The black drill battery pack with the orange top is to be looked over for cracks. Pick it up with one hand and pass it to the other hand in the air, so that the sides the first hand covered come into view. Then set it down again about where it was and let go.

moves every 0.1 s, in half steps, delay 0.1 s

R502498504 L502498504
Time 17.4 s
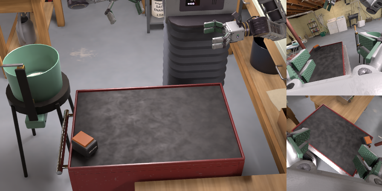C541 R477705608536573441411507455112e411730701 L561737622402507483483500599112e671781703

R492516502500498500500
R478544500498496501500
R462570495497494499500
R450586489496492497500
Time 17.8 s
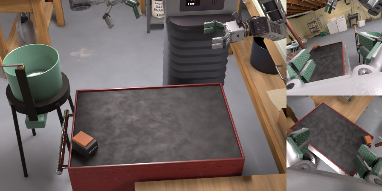C541 R474712607537572442412507453112e413734704 L561737622402507483483500599112e671781703

R443590484496490500500e537554560
R437590478496490500500e531538554
R436584471497492499500
R434580466497492499500
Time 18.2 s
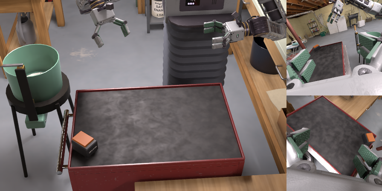C541 R463729603542570442415507447112e420746716 L561737623402507483483500599112e671781703

R433576460496492502500
R431572456496492502500
R431568452496492500500
R430562446496492500500
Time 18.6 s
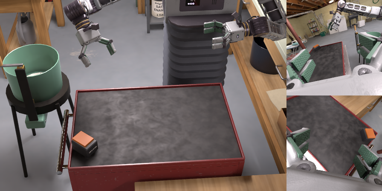C541 R448746594546569444419506441112e422749717 L561737622402507483483500599112e671781703

R431560438496492500500
R435554432496490500500
R436550427494490501500
R441544422494492501500
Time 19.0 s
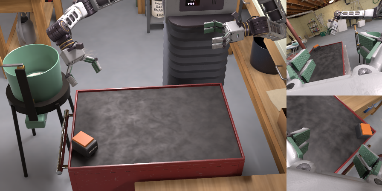C541 R432762579552567447425505434112e419746708 L561737622402507483483500599112e671781703

R452534430496494500500e474456430
R467518447496496502500e478454444
R478508460496496502500e484458454 L504496503
R484504463496496502500e487460457 L504496504
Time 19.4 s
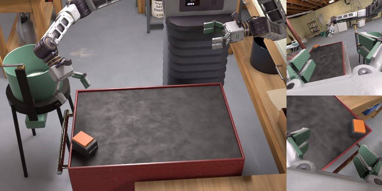C541 R423770566555565448429504430112e414739695 L561737622402507483483500599112e671781703

R484506463
R485504465496498502500
R489500470
R492498470497498499500
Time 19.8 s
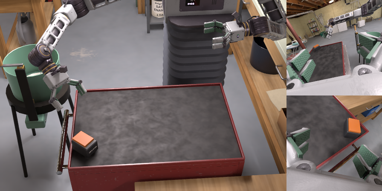C541 R419773558557565449432503427112e412732686 L561737622402507483483500599112e671781703

R493498472497498499500
R494500474498498501500
R496502475498498501500
R498502474498496501500e521528456
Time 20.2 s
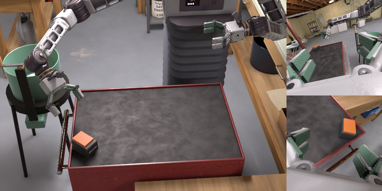C541 R418774551558564450433502426112e414734678 L561737622402507483483500599112e671781703

R501502470498496501500e528536448
R505502462497496499500e536540437
R508500453497496499500e540532428
R511502450498494501500e546524423
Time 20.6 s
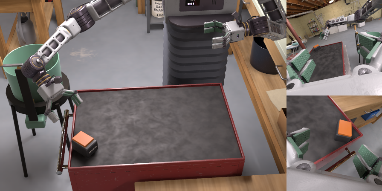C541 R418776543561563451436502423112e419741667 L561737622402507483483500599112e671781703

R515498450498494501500e546512421
R522496451498494501500
R521494461498496501500
R511492481498498501500
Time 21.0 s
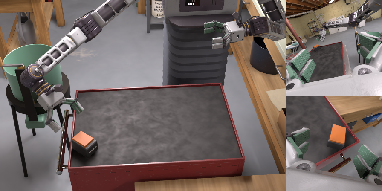C541 R421776532563562453440501420112e428743652 L561737622402507483483500599112e671781703

hold
hold
hold
hold
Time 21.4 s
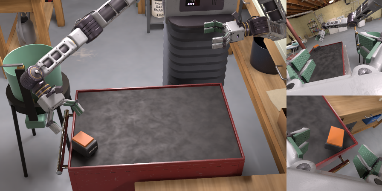C541 R421775530563562453440500420112e429742648 L561737623402507483483500599112e671781703

hold
R504494503
R504494504
R503494505
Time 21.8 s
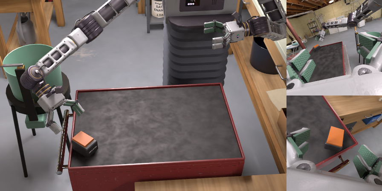C541 R421775530563562453440500420112e429742648 L561737622402507483483500599112e671781703

hold
hold
R512518492500500500484
R523538479
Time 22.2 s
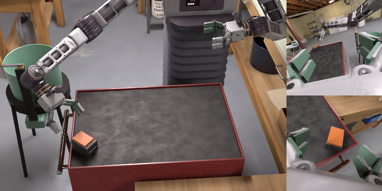C541 R421775530563562453440500420112e429742649 L561737622402507483483500599112e671781703

R533548472
R533542472498502501500
R532534479
R528526484
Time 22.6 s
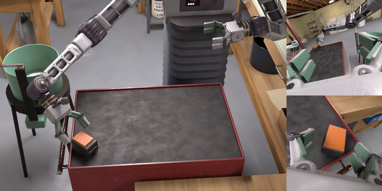C541 R427785525563562453440500420096e434744643 L561737622402507483483500599112e671781703

R521516489
R517510494
R510504497
hold
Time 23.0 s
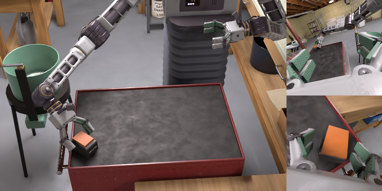C541 R431790521563562453440500420096e437745640 L561737622402507483483500599112e671781703

hold
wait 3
R504494504
hold
hold
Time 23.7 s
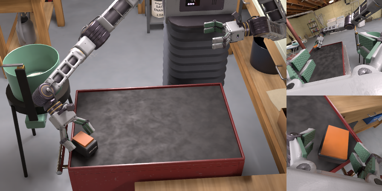C541 R431790521563562452440500420096e438745640 L561737622402507483483500599112e671781703

hold
R502494504500500500460
R502494504500500500460
R502496504500500500460
R503496505500500500460
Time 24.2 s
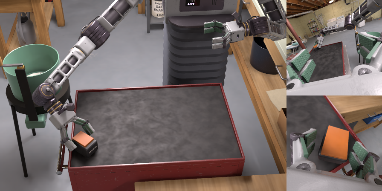C541 R431790521563562453440500420082e438745640 L561737622402507483483500599112e671781703

R504496504500500500460
R504496503500500500490
R504496503500500500490
R504496503500500500490
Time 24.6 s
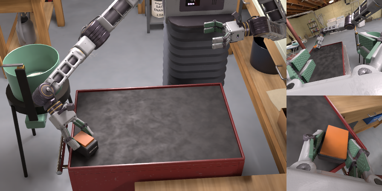C541 R431790521563562453440500420063e438745640 L561737622402507483483500599112e671781703

hold
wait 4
R523498506
R547498510500502500500
R568498515500504500500
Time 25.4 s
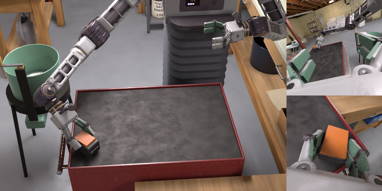C541 R433790521563561452440500420064e437746641 L561737622402507483483500599112e671781703

R581500518500504500500
R589500518500504500500e498536541
R594500518500504500500e501534538
R597500519501504502500e501528533
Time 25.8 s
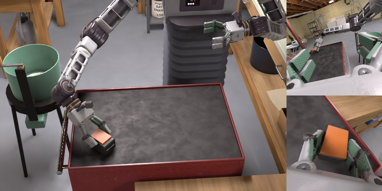C541 R448790524561561450437500422064e434754652 L561737623402507483483500599112e671781703

R597500519501504502500
R598500518500504500500
R597500519501504502500
R597500519501504502500
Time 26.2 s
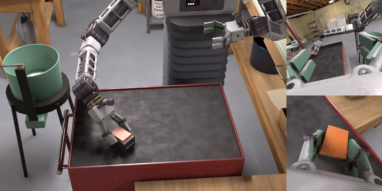C541 R468790528559561448434500425064e434759659 L561737622402507483483500599112e671781703

R597500519501504502500
R599502520501504502500e515518504
R597502519501506502500e521520501
R589502518
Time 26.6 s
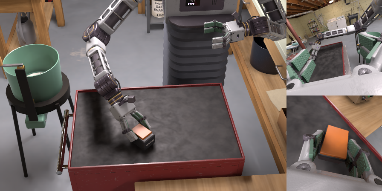C541 R490790531557561445431500428064e435762661 L561737622402507483483500599112e671781703

R578502517501504502500
R563502513
R548502512
R529502508501500502500
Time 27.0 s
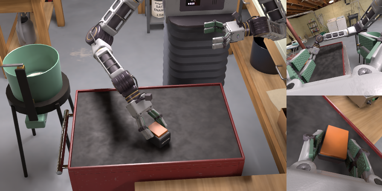C541 R504789534555561443428500430064e438765661 L561737622402507483483500599112e671781703

hold
R504502503
hold
R501496502500500500500
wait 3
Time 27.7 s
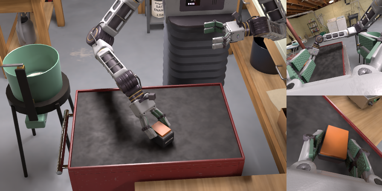C541 R507789534555561443428500430064e439765661 L561737622402507483483500599112e671781703

R501496502500500500540
R501496502500500500540
R502496504500500500540
R502498504500500500530
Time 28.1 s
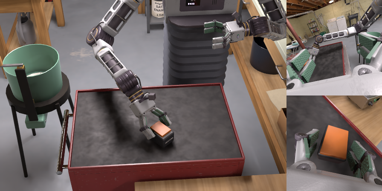C541 R507789534555561443428500430081e439765661 L561737622402507483483500599112e671781703

hold
hold
R501496502
R494488510
R483476520
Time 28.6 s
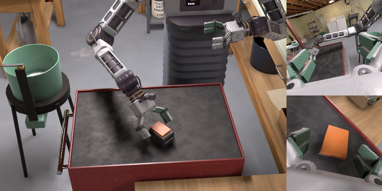C541 R507790534555561443428500430111e439765661 L561737622402507483483500599112e671781703

R474458529
R471438532
R473430531501500502500
R479428524
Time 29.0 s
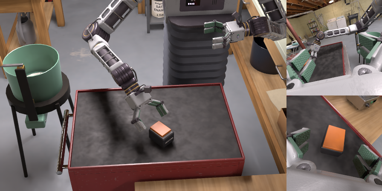C541 R502782540555561443428500430111e433761665 L561737622402507483483500599112e671781703

R482434518
R487446515
R492464511
hold
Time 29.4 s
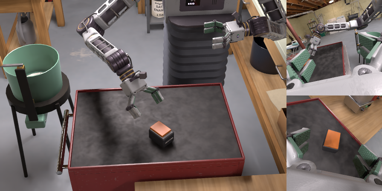C541 R498769544554562443428500431111e428755667 L561737622402507483483500599112e671781703

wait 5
R501496502
hold
R501498502
hold
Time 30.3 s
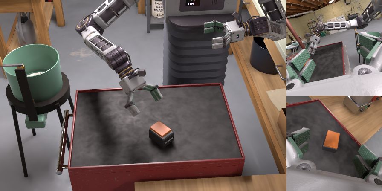C541 R498767544555562444428500430111e427755667 L561737622402507483483500599112e671781703

hold
R501492502501500497500 L490512476503494496500
R498486501504502496500 L478526446503488492500
R496484497507504496500 L469534424505484488500
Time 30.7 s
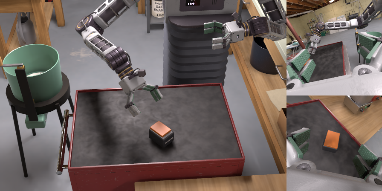C541 R498767544555562444428501430111e427755667 L560738620402508481481499598112e671781702

R496482496509504496500 L465538412507482487500e463514431
R496478497510504493500 L463538409507480487500e453516429
R495474498512504492500 L463538409506480486500e449512429
R496472500513504494500 L465536408506480486500e445510431
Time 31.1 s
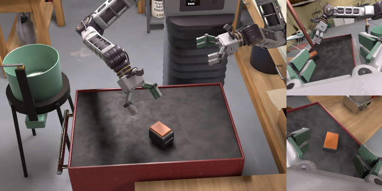C541 R496764543556563446427508433111e428754665 L553747602406517471470497595112e664784688

R496474500511504495500 L464534406506480486500
R497478499508504494500 L464536406506480486500
R497480499506504495500 L464538406506480486500
R497482499507504496500 L462540407508478485500
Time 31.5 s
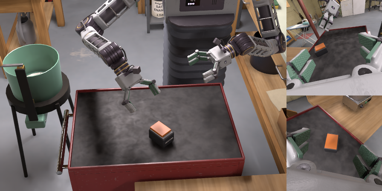C541 R495760542557564450425516436111e428752662 L545754585412527461459497591112e652785674

R500488500505502497500 L461540410508478485500
R501490502 L459542413506478486500e425492448
R502494504 L456546417506478486500e420490453
R502496504500500500500 L456550426508478485500e423486458
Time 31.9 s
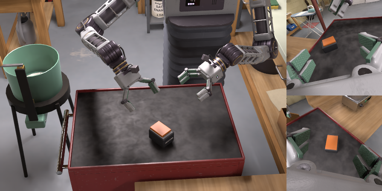C541 R495758541558565451425521438111e428752660 L535765562423539449444497583112e639783662

L459550436508480485500e429484462
L465544453504482487500
L475534468502486490500
L487516487502492495500
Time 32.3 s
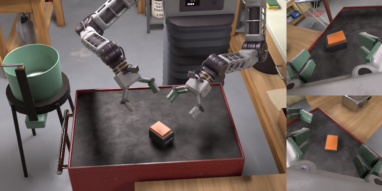C541 R494758542558565451425521438111e428752660 L526776548435550442433499574112e624781654

hold
hold
L503498501
hold
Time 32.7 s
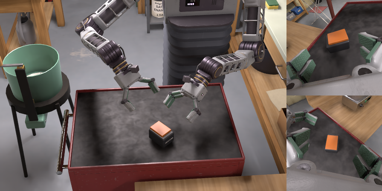C541 R495757542558565451425521438111e428752660 L524778546438552441431500572112e622780654

L498500501
L486520494
L470544486
L462552477
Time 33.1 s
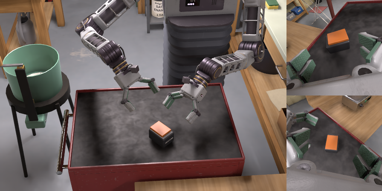C541 R495757542558565451425521438111e428752660 L523780545439552440431500572112e620780653

L461548471
L465538471
L470528475
L479516479
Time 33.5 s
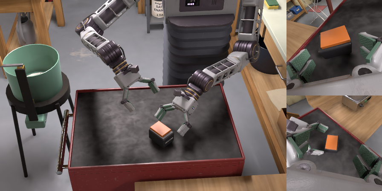C541 R494758541558565451425521438111e428752660 L514791539439552441431500572112e613777650

L487508487
L493502495
L498498501
hold
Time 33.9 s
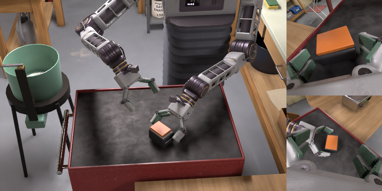C541 R495757542558565451425521438111e428752660 L510795535438552441431500572112e610774647

hold
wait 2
L504494503
hold
L504494504
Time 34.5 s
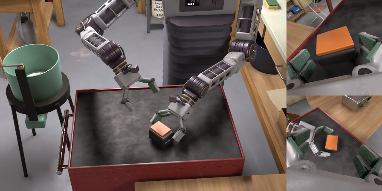C541 R494757542558565451425521438111e428752660 L510794535439552440430500572112e610774647

hold
hold
hold
L501496502499500503460
L501496502499500503460
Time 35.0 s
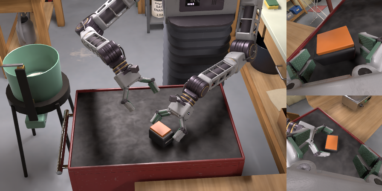C541 R495757542558565451425521438111e428752660 L511794535439552440430500572112e610775648

L504496503500500500460
L504496503500500500460
L503496501500500500460
L502496504500500500490
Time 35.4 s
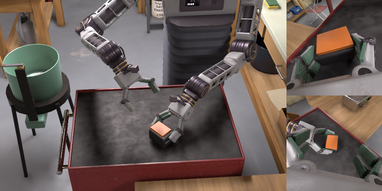C541 R494757542558565451425521438111e428752660 L511794535438551440430500572086e610775648

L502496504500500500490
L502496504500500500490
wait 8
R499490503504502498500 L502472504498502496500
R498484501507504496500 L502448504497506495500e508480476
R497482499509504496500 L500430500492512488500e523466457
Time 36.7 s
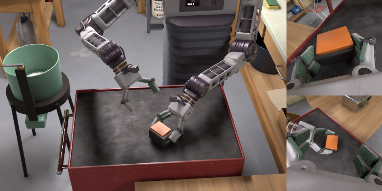C541 R494757542559565452424522438111e428752660 L511794535439552441431501572086e610775647

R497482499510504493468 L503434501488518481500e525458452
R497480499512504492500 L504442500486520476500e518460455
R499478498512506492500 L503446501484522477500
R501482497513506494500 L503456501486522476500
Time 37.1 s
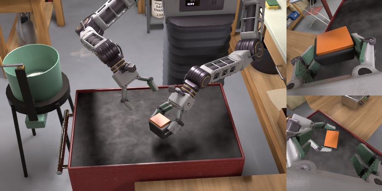C541 R493754541560566455424531443097e429751657 L511781535439555443440515579086e615768639

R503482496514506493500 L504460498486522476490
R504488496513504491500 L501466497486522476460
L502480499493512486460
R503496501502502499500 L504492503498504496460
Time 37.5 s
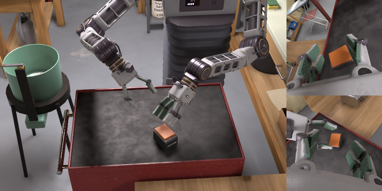C541 R493751540562566458424539449079e431750653 L511773534440559446456531584069e617760632

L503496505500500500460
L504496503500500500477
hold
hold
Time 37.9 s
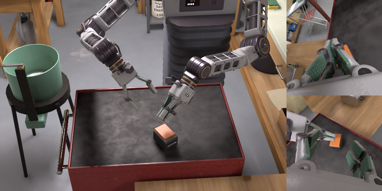C541 R493751539563566459424542450079e431750653 L511772534441561447460535585001e618759632

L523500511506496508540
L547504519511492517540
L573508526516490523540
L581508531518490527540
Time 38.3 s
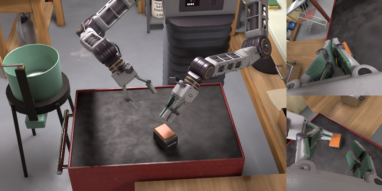C541 R493751539563566459424542450079e431750653 L515773536439560448456529585011e622763634

L572512527518490527540
L549516518517490525540
L521518505514492520540
L502520499510494515531
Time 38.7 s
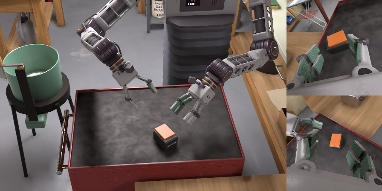C541 R494751539563566459424541450079e431750653 L529776541432554451446508584081e633771642

L497510499504496509500
L501502502502498504500
L504496503
hold
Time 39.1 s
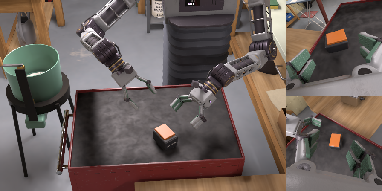C541 R493751539563566459424541450079e431750653 L529779540430551451443500582112e632773645

hold
hold
L485520492500502500500
R502496504 L467544483
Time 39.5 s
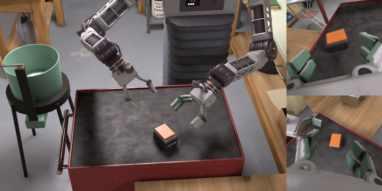C541 R494751539563566459424541450079e431750653 L530779540430551451443500582112e632773645

L457552477500502500500
L456544475e445486483
L460536478e447484484
L466528481500500500500e453482483
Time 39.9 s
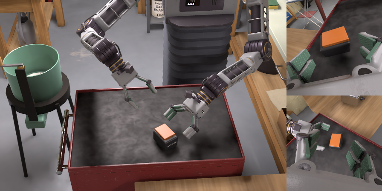C541 R493751539563566459424541450079e431750653 L521789535429552452444500583112e624771642

L477516485
L484510490
L492502497
L498498501
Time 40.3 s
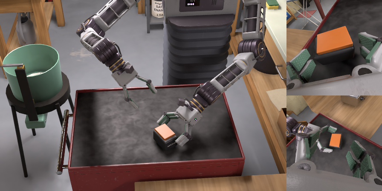C541 R493751539563566459424541450079e431750653 L515794531429552453444500583112e617768639

hold
hold
L502496504500500500460
L502496504500500500460
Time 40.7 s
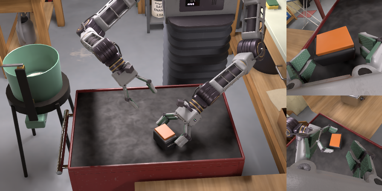C541 R493751539563566459424541450079e431750653 L515795531429552452444500583111e616768639

L502496504500500500460
L502496504500500500460
L502496504498500501490
L502496504500500500490
L502496504500500500490
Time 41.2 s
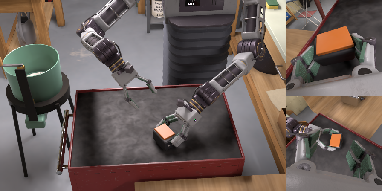C541 R493751539563566459424541450079e431750653 L515795531429552452444500583086e616768639

hold
L504496503
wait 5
R503494501502500499500 L501472502497502499500
R504492500505502497500 L501448502496504496500
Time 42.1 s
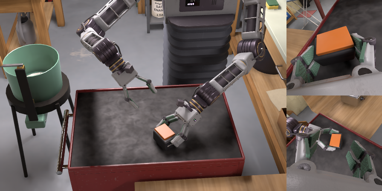C541 R493751539563566459424541450079e431750653 L515795531429552453444500583086e616768639

R504488498505502497500 L499426503491510487500
R503484501505502497500 L498426505485514479500
R501482502507504496500 L498430505483518475500
R500484500510504497500 L498440505482518473500
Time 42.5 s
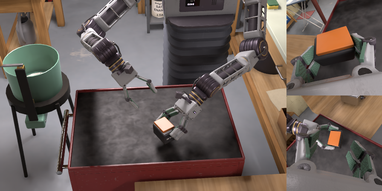C541 R494749538563567461424545453079e432749651 L514783531431556454450510586086e618764635

R501486497510504497500 L497444504482518473500
R505488497507502496500 L496450504483520475500
R510494497507502496500 L497450504483520475500e486460476
R512498496505502497500 L497450504483518475500e484460477
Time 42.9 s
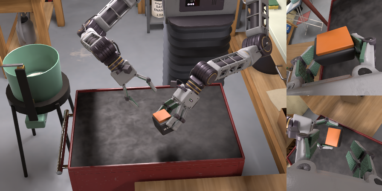C541 R494747537564568464424550458079e433748649 L513773531437563455467530589086e619755629

R513502496504502498500 L496446504483518475500
R513506496504502498500 L496448506484516477500
R513506496504502498500 L498448505487514482500
R511504499 L500456504491510487500
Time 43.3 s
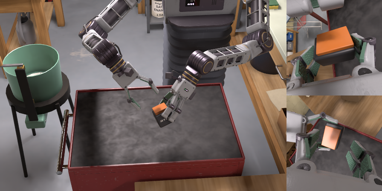C541 R496748536565568466424553461079e435748646 L512763531443569455486546588086e617747624

R507500501 L500472504495506494500
R504498503 L500484504
hold
hold
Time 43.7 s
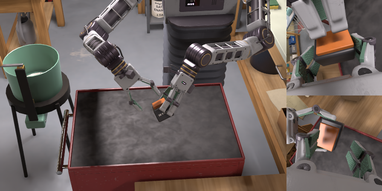C541 R497750535565568466425554462079e436749646 L511758532445571455493550586086e617743622

R523500497
R543506492500502500500
R553510489499504503500
R546510488499506507500
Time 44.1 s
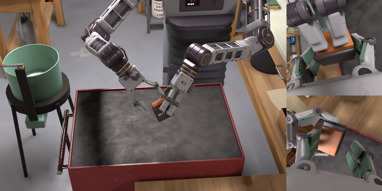C541 R502751533565568466424554463079e437749644 L511758532445570455493550586086e617743622

R533510490499508512500
R521512494499510516500
R513514496498510519500
R511512495497510517500
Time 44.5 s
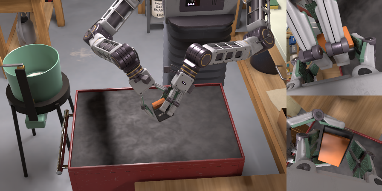C541 R508754531558572462419547467079e440749641 L511758531445570455493550586086e617743622

R511510495498508514500
R510508497497506513500
R508504498498506510500
R506504499499504507500
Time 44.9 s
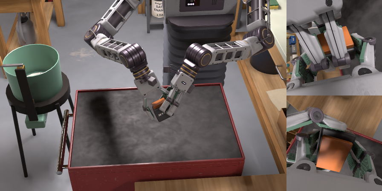C541 R510757529547578458412538471079e442748639 L511758532445570455493550586086e617743622

hold
hold
hold
R502496504500500500460
R502496504500500500460
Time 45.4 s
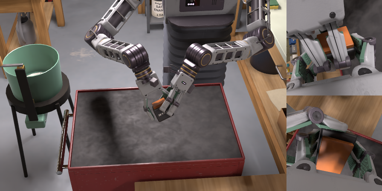C541 R511758529544579457410535473079e442748638 L511758532445570455493550586086e617743622

R504496503500500500460
R504496503500500500460
R502496504500502500490
R502496504500502500490
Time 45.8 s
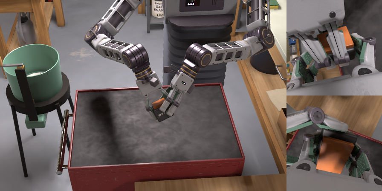C541 R511758529544579457410535473064e442748638 L511758531445570455493550586086e617743622

R502496504500500500490
L504494503
L504494503498498501500
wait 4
L504496503500500500526
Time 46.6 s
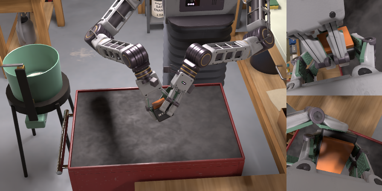C541 R511758529544579457411535472064e442748638 L511758532445570455493550586086e617743622

hold
hold
R502492504498500501500
hold
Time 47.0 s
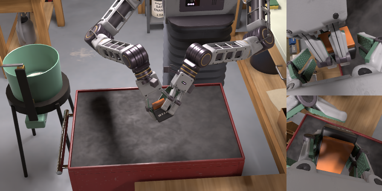C541 R511758529544579457410535473064e442748638 L511757531445571455493550586111e617743622

hold
L507490510
L518476518
L531458527
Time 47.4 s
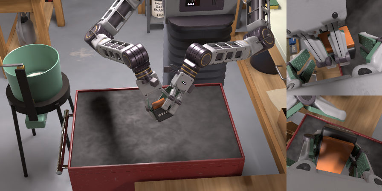C541 R511758529544579457410535473064e442748638 L512757532445570455493550586112e617743622

L544446534
L547440539
L545442540500500500500e531500500
L538448537
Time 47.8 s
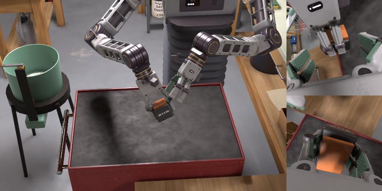C541 R511758529544579457410535473064e442748638 L519747538445570454493550586112e626743622

R501494502 L533460530
L521470521
L510484511
hold
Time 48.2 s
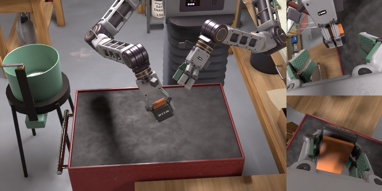C541 R511758529544579457410535473064e442748638 L526739544445570454493551586112e632743622

L502498504
hold
hold
R475506504502496504500
R446518500504490509500
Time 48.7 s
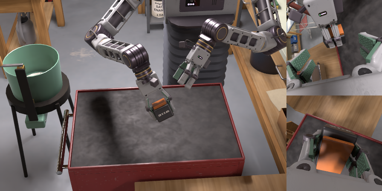C541 R511758529544579457410535473064e442748638 L526739544445570455493550586112e632743622

R419526498507484514500
R404528497509480518500
R400526497508476521500
R400526497509474522500e503478483 L504496503
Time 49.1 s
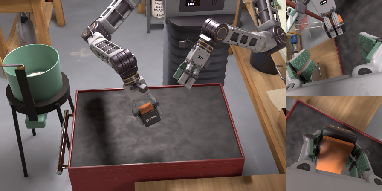C541 R495764528540585465411528464064e439745639 L526739544445570455493550586112e632743622

R405524498510474524500
R407524497510474524500
R410522498510474524500
R410524498510474524500
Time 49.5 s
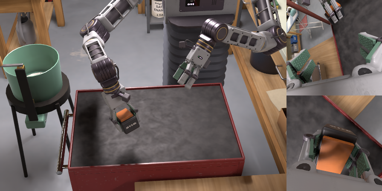C541 R474771526531593479416517449064e438740636 L526739544445570455493550586112e632743622

R414524498510474524500
R417526499510472524500
R421528499510472524500
R426530499510474524500
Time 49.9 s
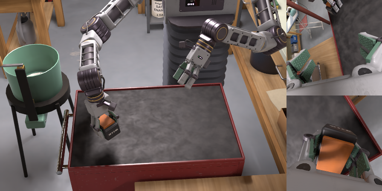C541 R455778525518598491426508433064e441734631 L526739544445570455493550586112e632743622

R437530500507478523500
R449532501505482520500
R465534502504488513500
R479534504502492508500
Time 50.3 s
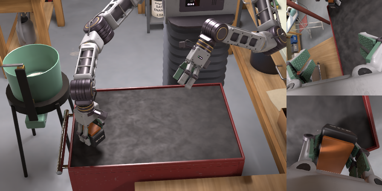C541 R441786524504600500437502422064e445731626 L526739544445570455493550586112e632743622

R493528504
R502520504
R504512504
R503508505
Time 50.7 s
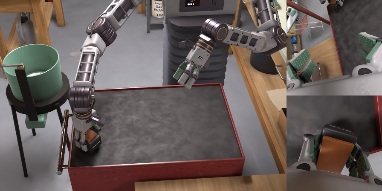C541 R438794523500600501440501420064e447732625 L526739544445570455493550586112e632743622

R503500505
hold
hold
hold
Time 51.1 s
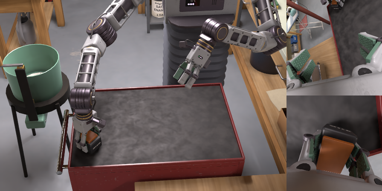C541 R438795523500600500440500420064e447732625 L526739544445570455493550586112e632743622

R503498505502500499530
hold
hold
hold
hold
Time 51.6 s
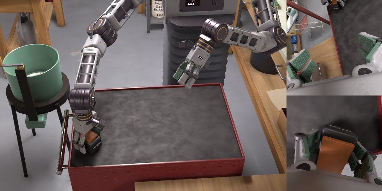C541 R438795523500600501440501420091e448732624 L526739544445570455493550586112e632743622

hold
R503480505498500501518
R504456507
R506438513496500502500
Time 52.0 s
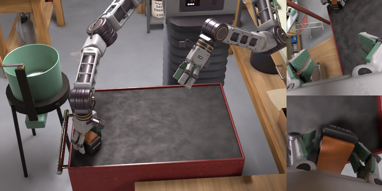C541 R438794524500600501440501420094e447732625 L526739544445570455493550586112e632743622

R510434520494500501500
R509436527490500503500e465504529
R507442528485500505500
R509456527479500508500
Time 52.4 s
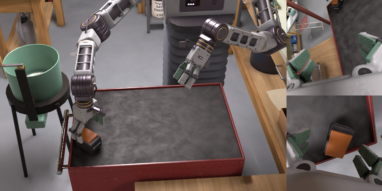C541 R439781527499600496440496420112e439731631 L526739544445570455493550586112e632743622

R511464526477500507500
R510464529473500509500
R511464530469500509500
R513462534467500510500
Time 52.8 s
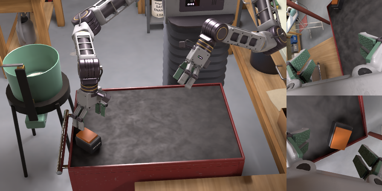C541 R440773532492597478441478422112e428732644 L526739544445570455493550586112e632743622

R513460536467500510500
R513458534471500510500
R511458530479500506500
R508470521488500504500
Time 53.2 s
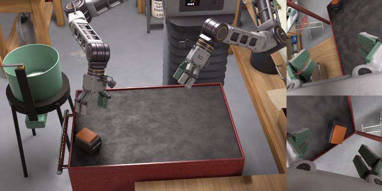C541 R443766539485588456444456431112e417727659 L526739544445570455493550586112e632743622

hold
R503496501
hold
hold
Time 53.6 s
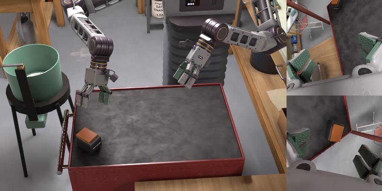C541 R444762541483586451444451433112e415724663 L526739544445570455493550586112e632743622

hold
R502494504498500501500
R502496504
hold
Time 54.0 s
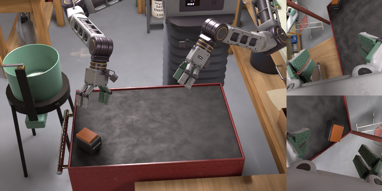C541 R444762541483586451444451433112e415724663 L526739544445570455493550586112e632743622

hold
hold
hold
hold
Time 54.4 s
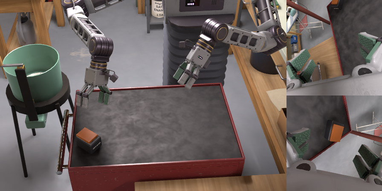C541 R444762541483586451444451433112e415724663 L526739544445570455493550586112e632743622

hold
hold
hold
hold
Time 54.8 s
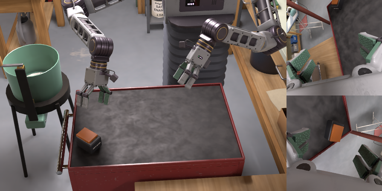C541 R444762542483586451444451433112e415724663 L526739544445570455493550586112e632743622

done
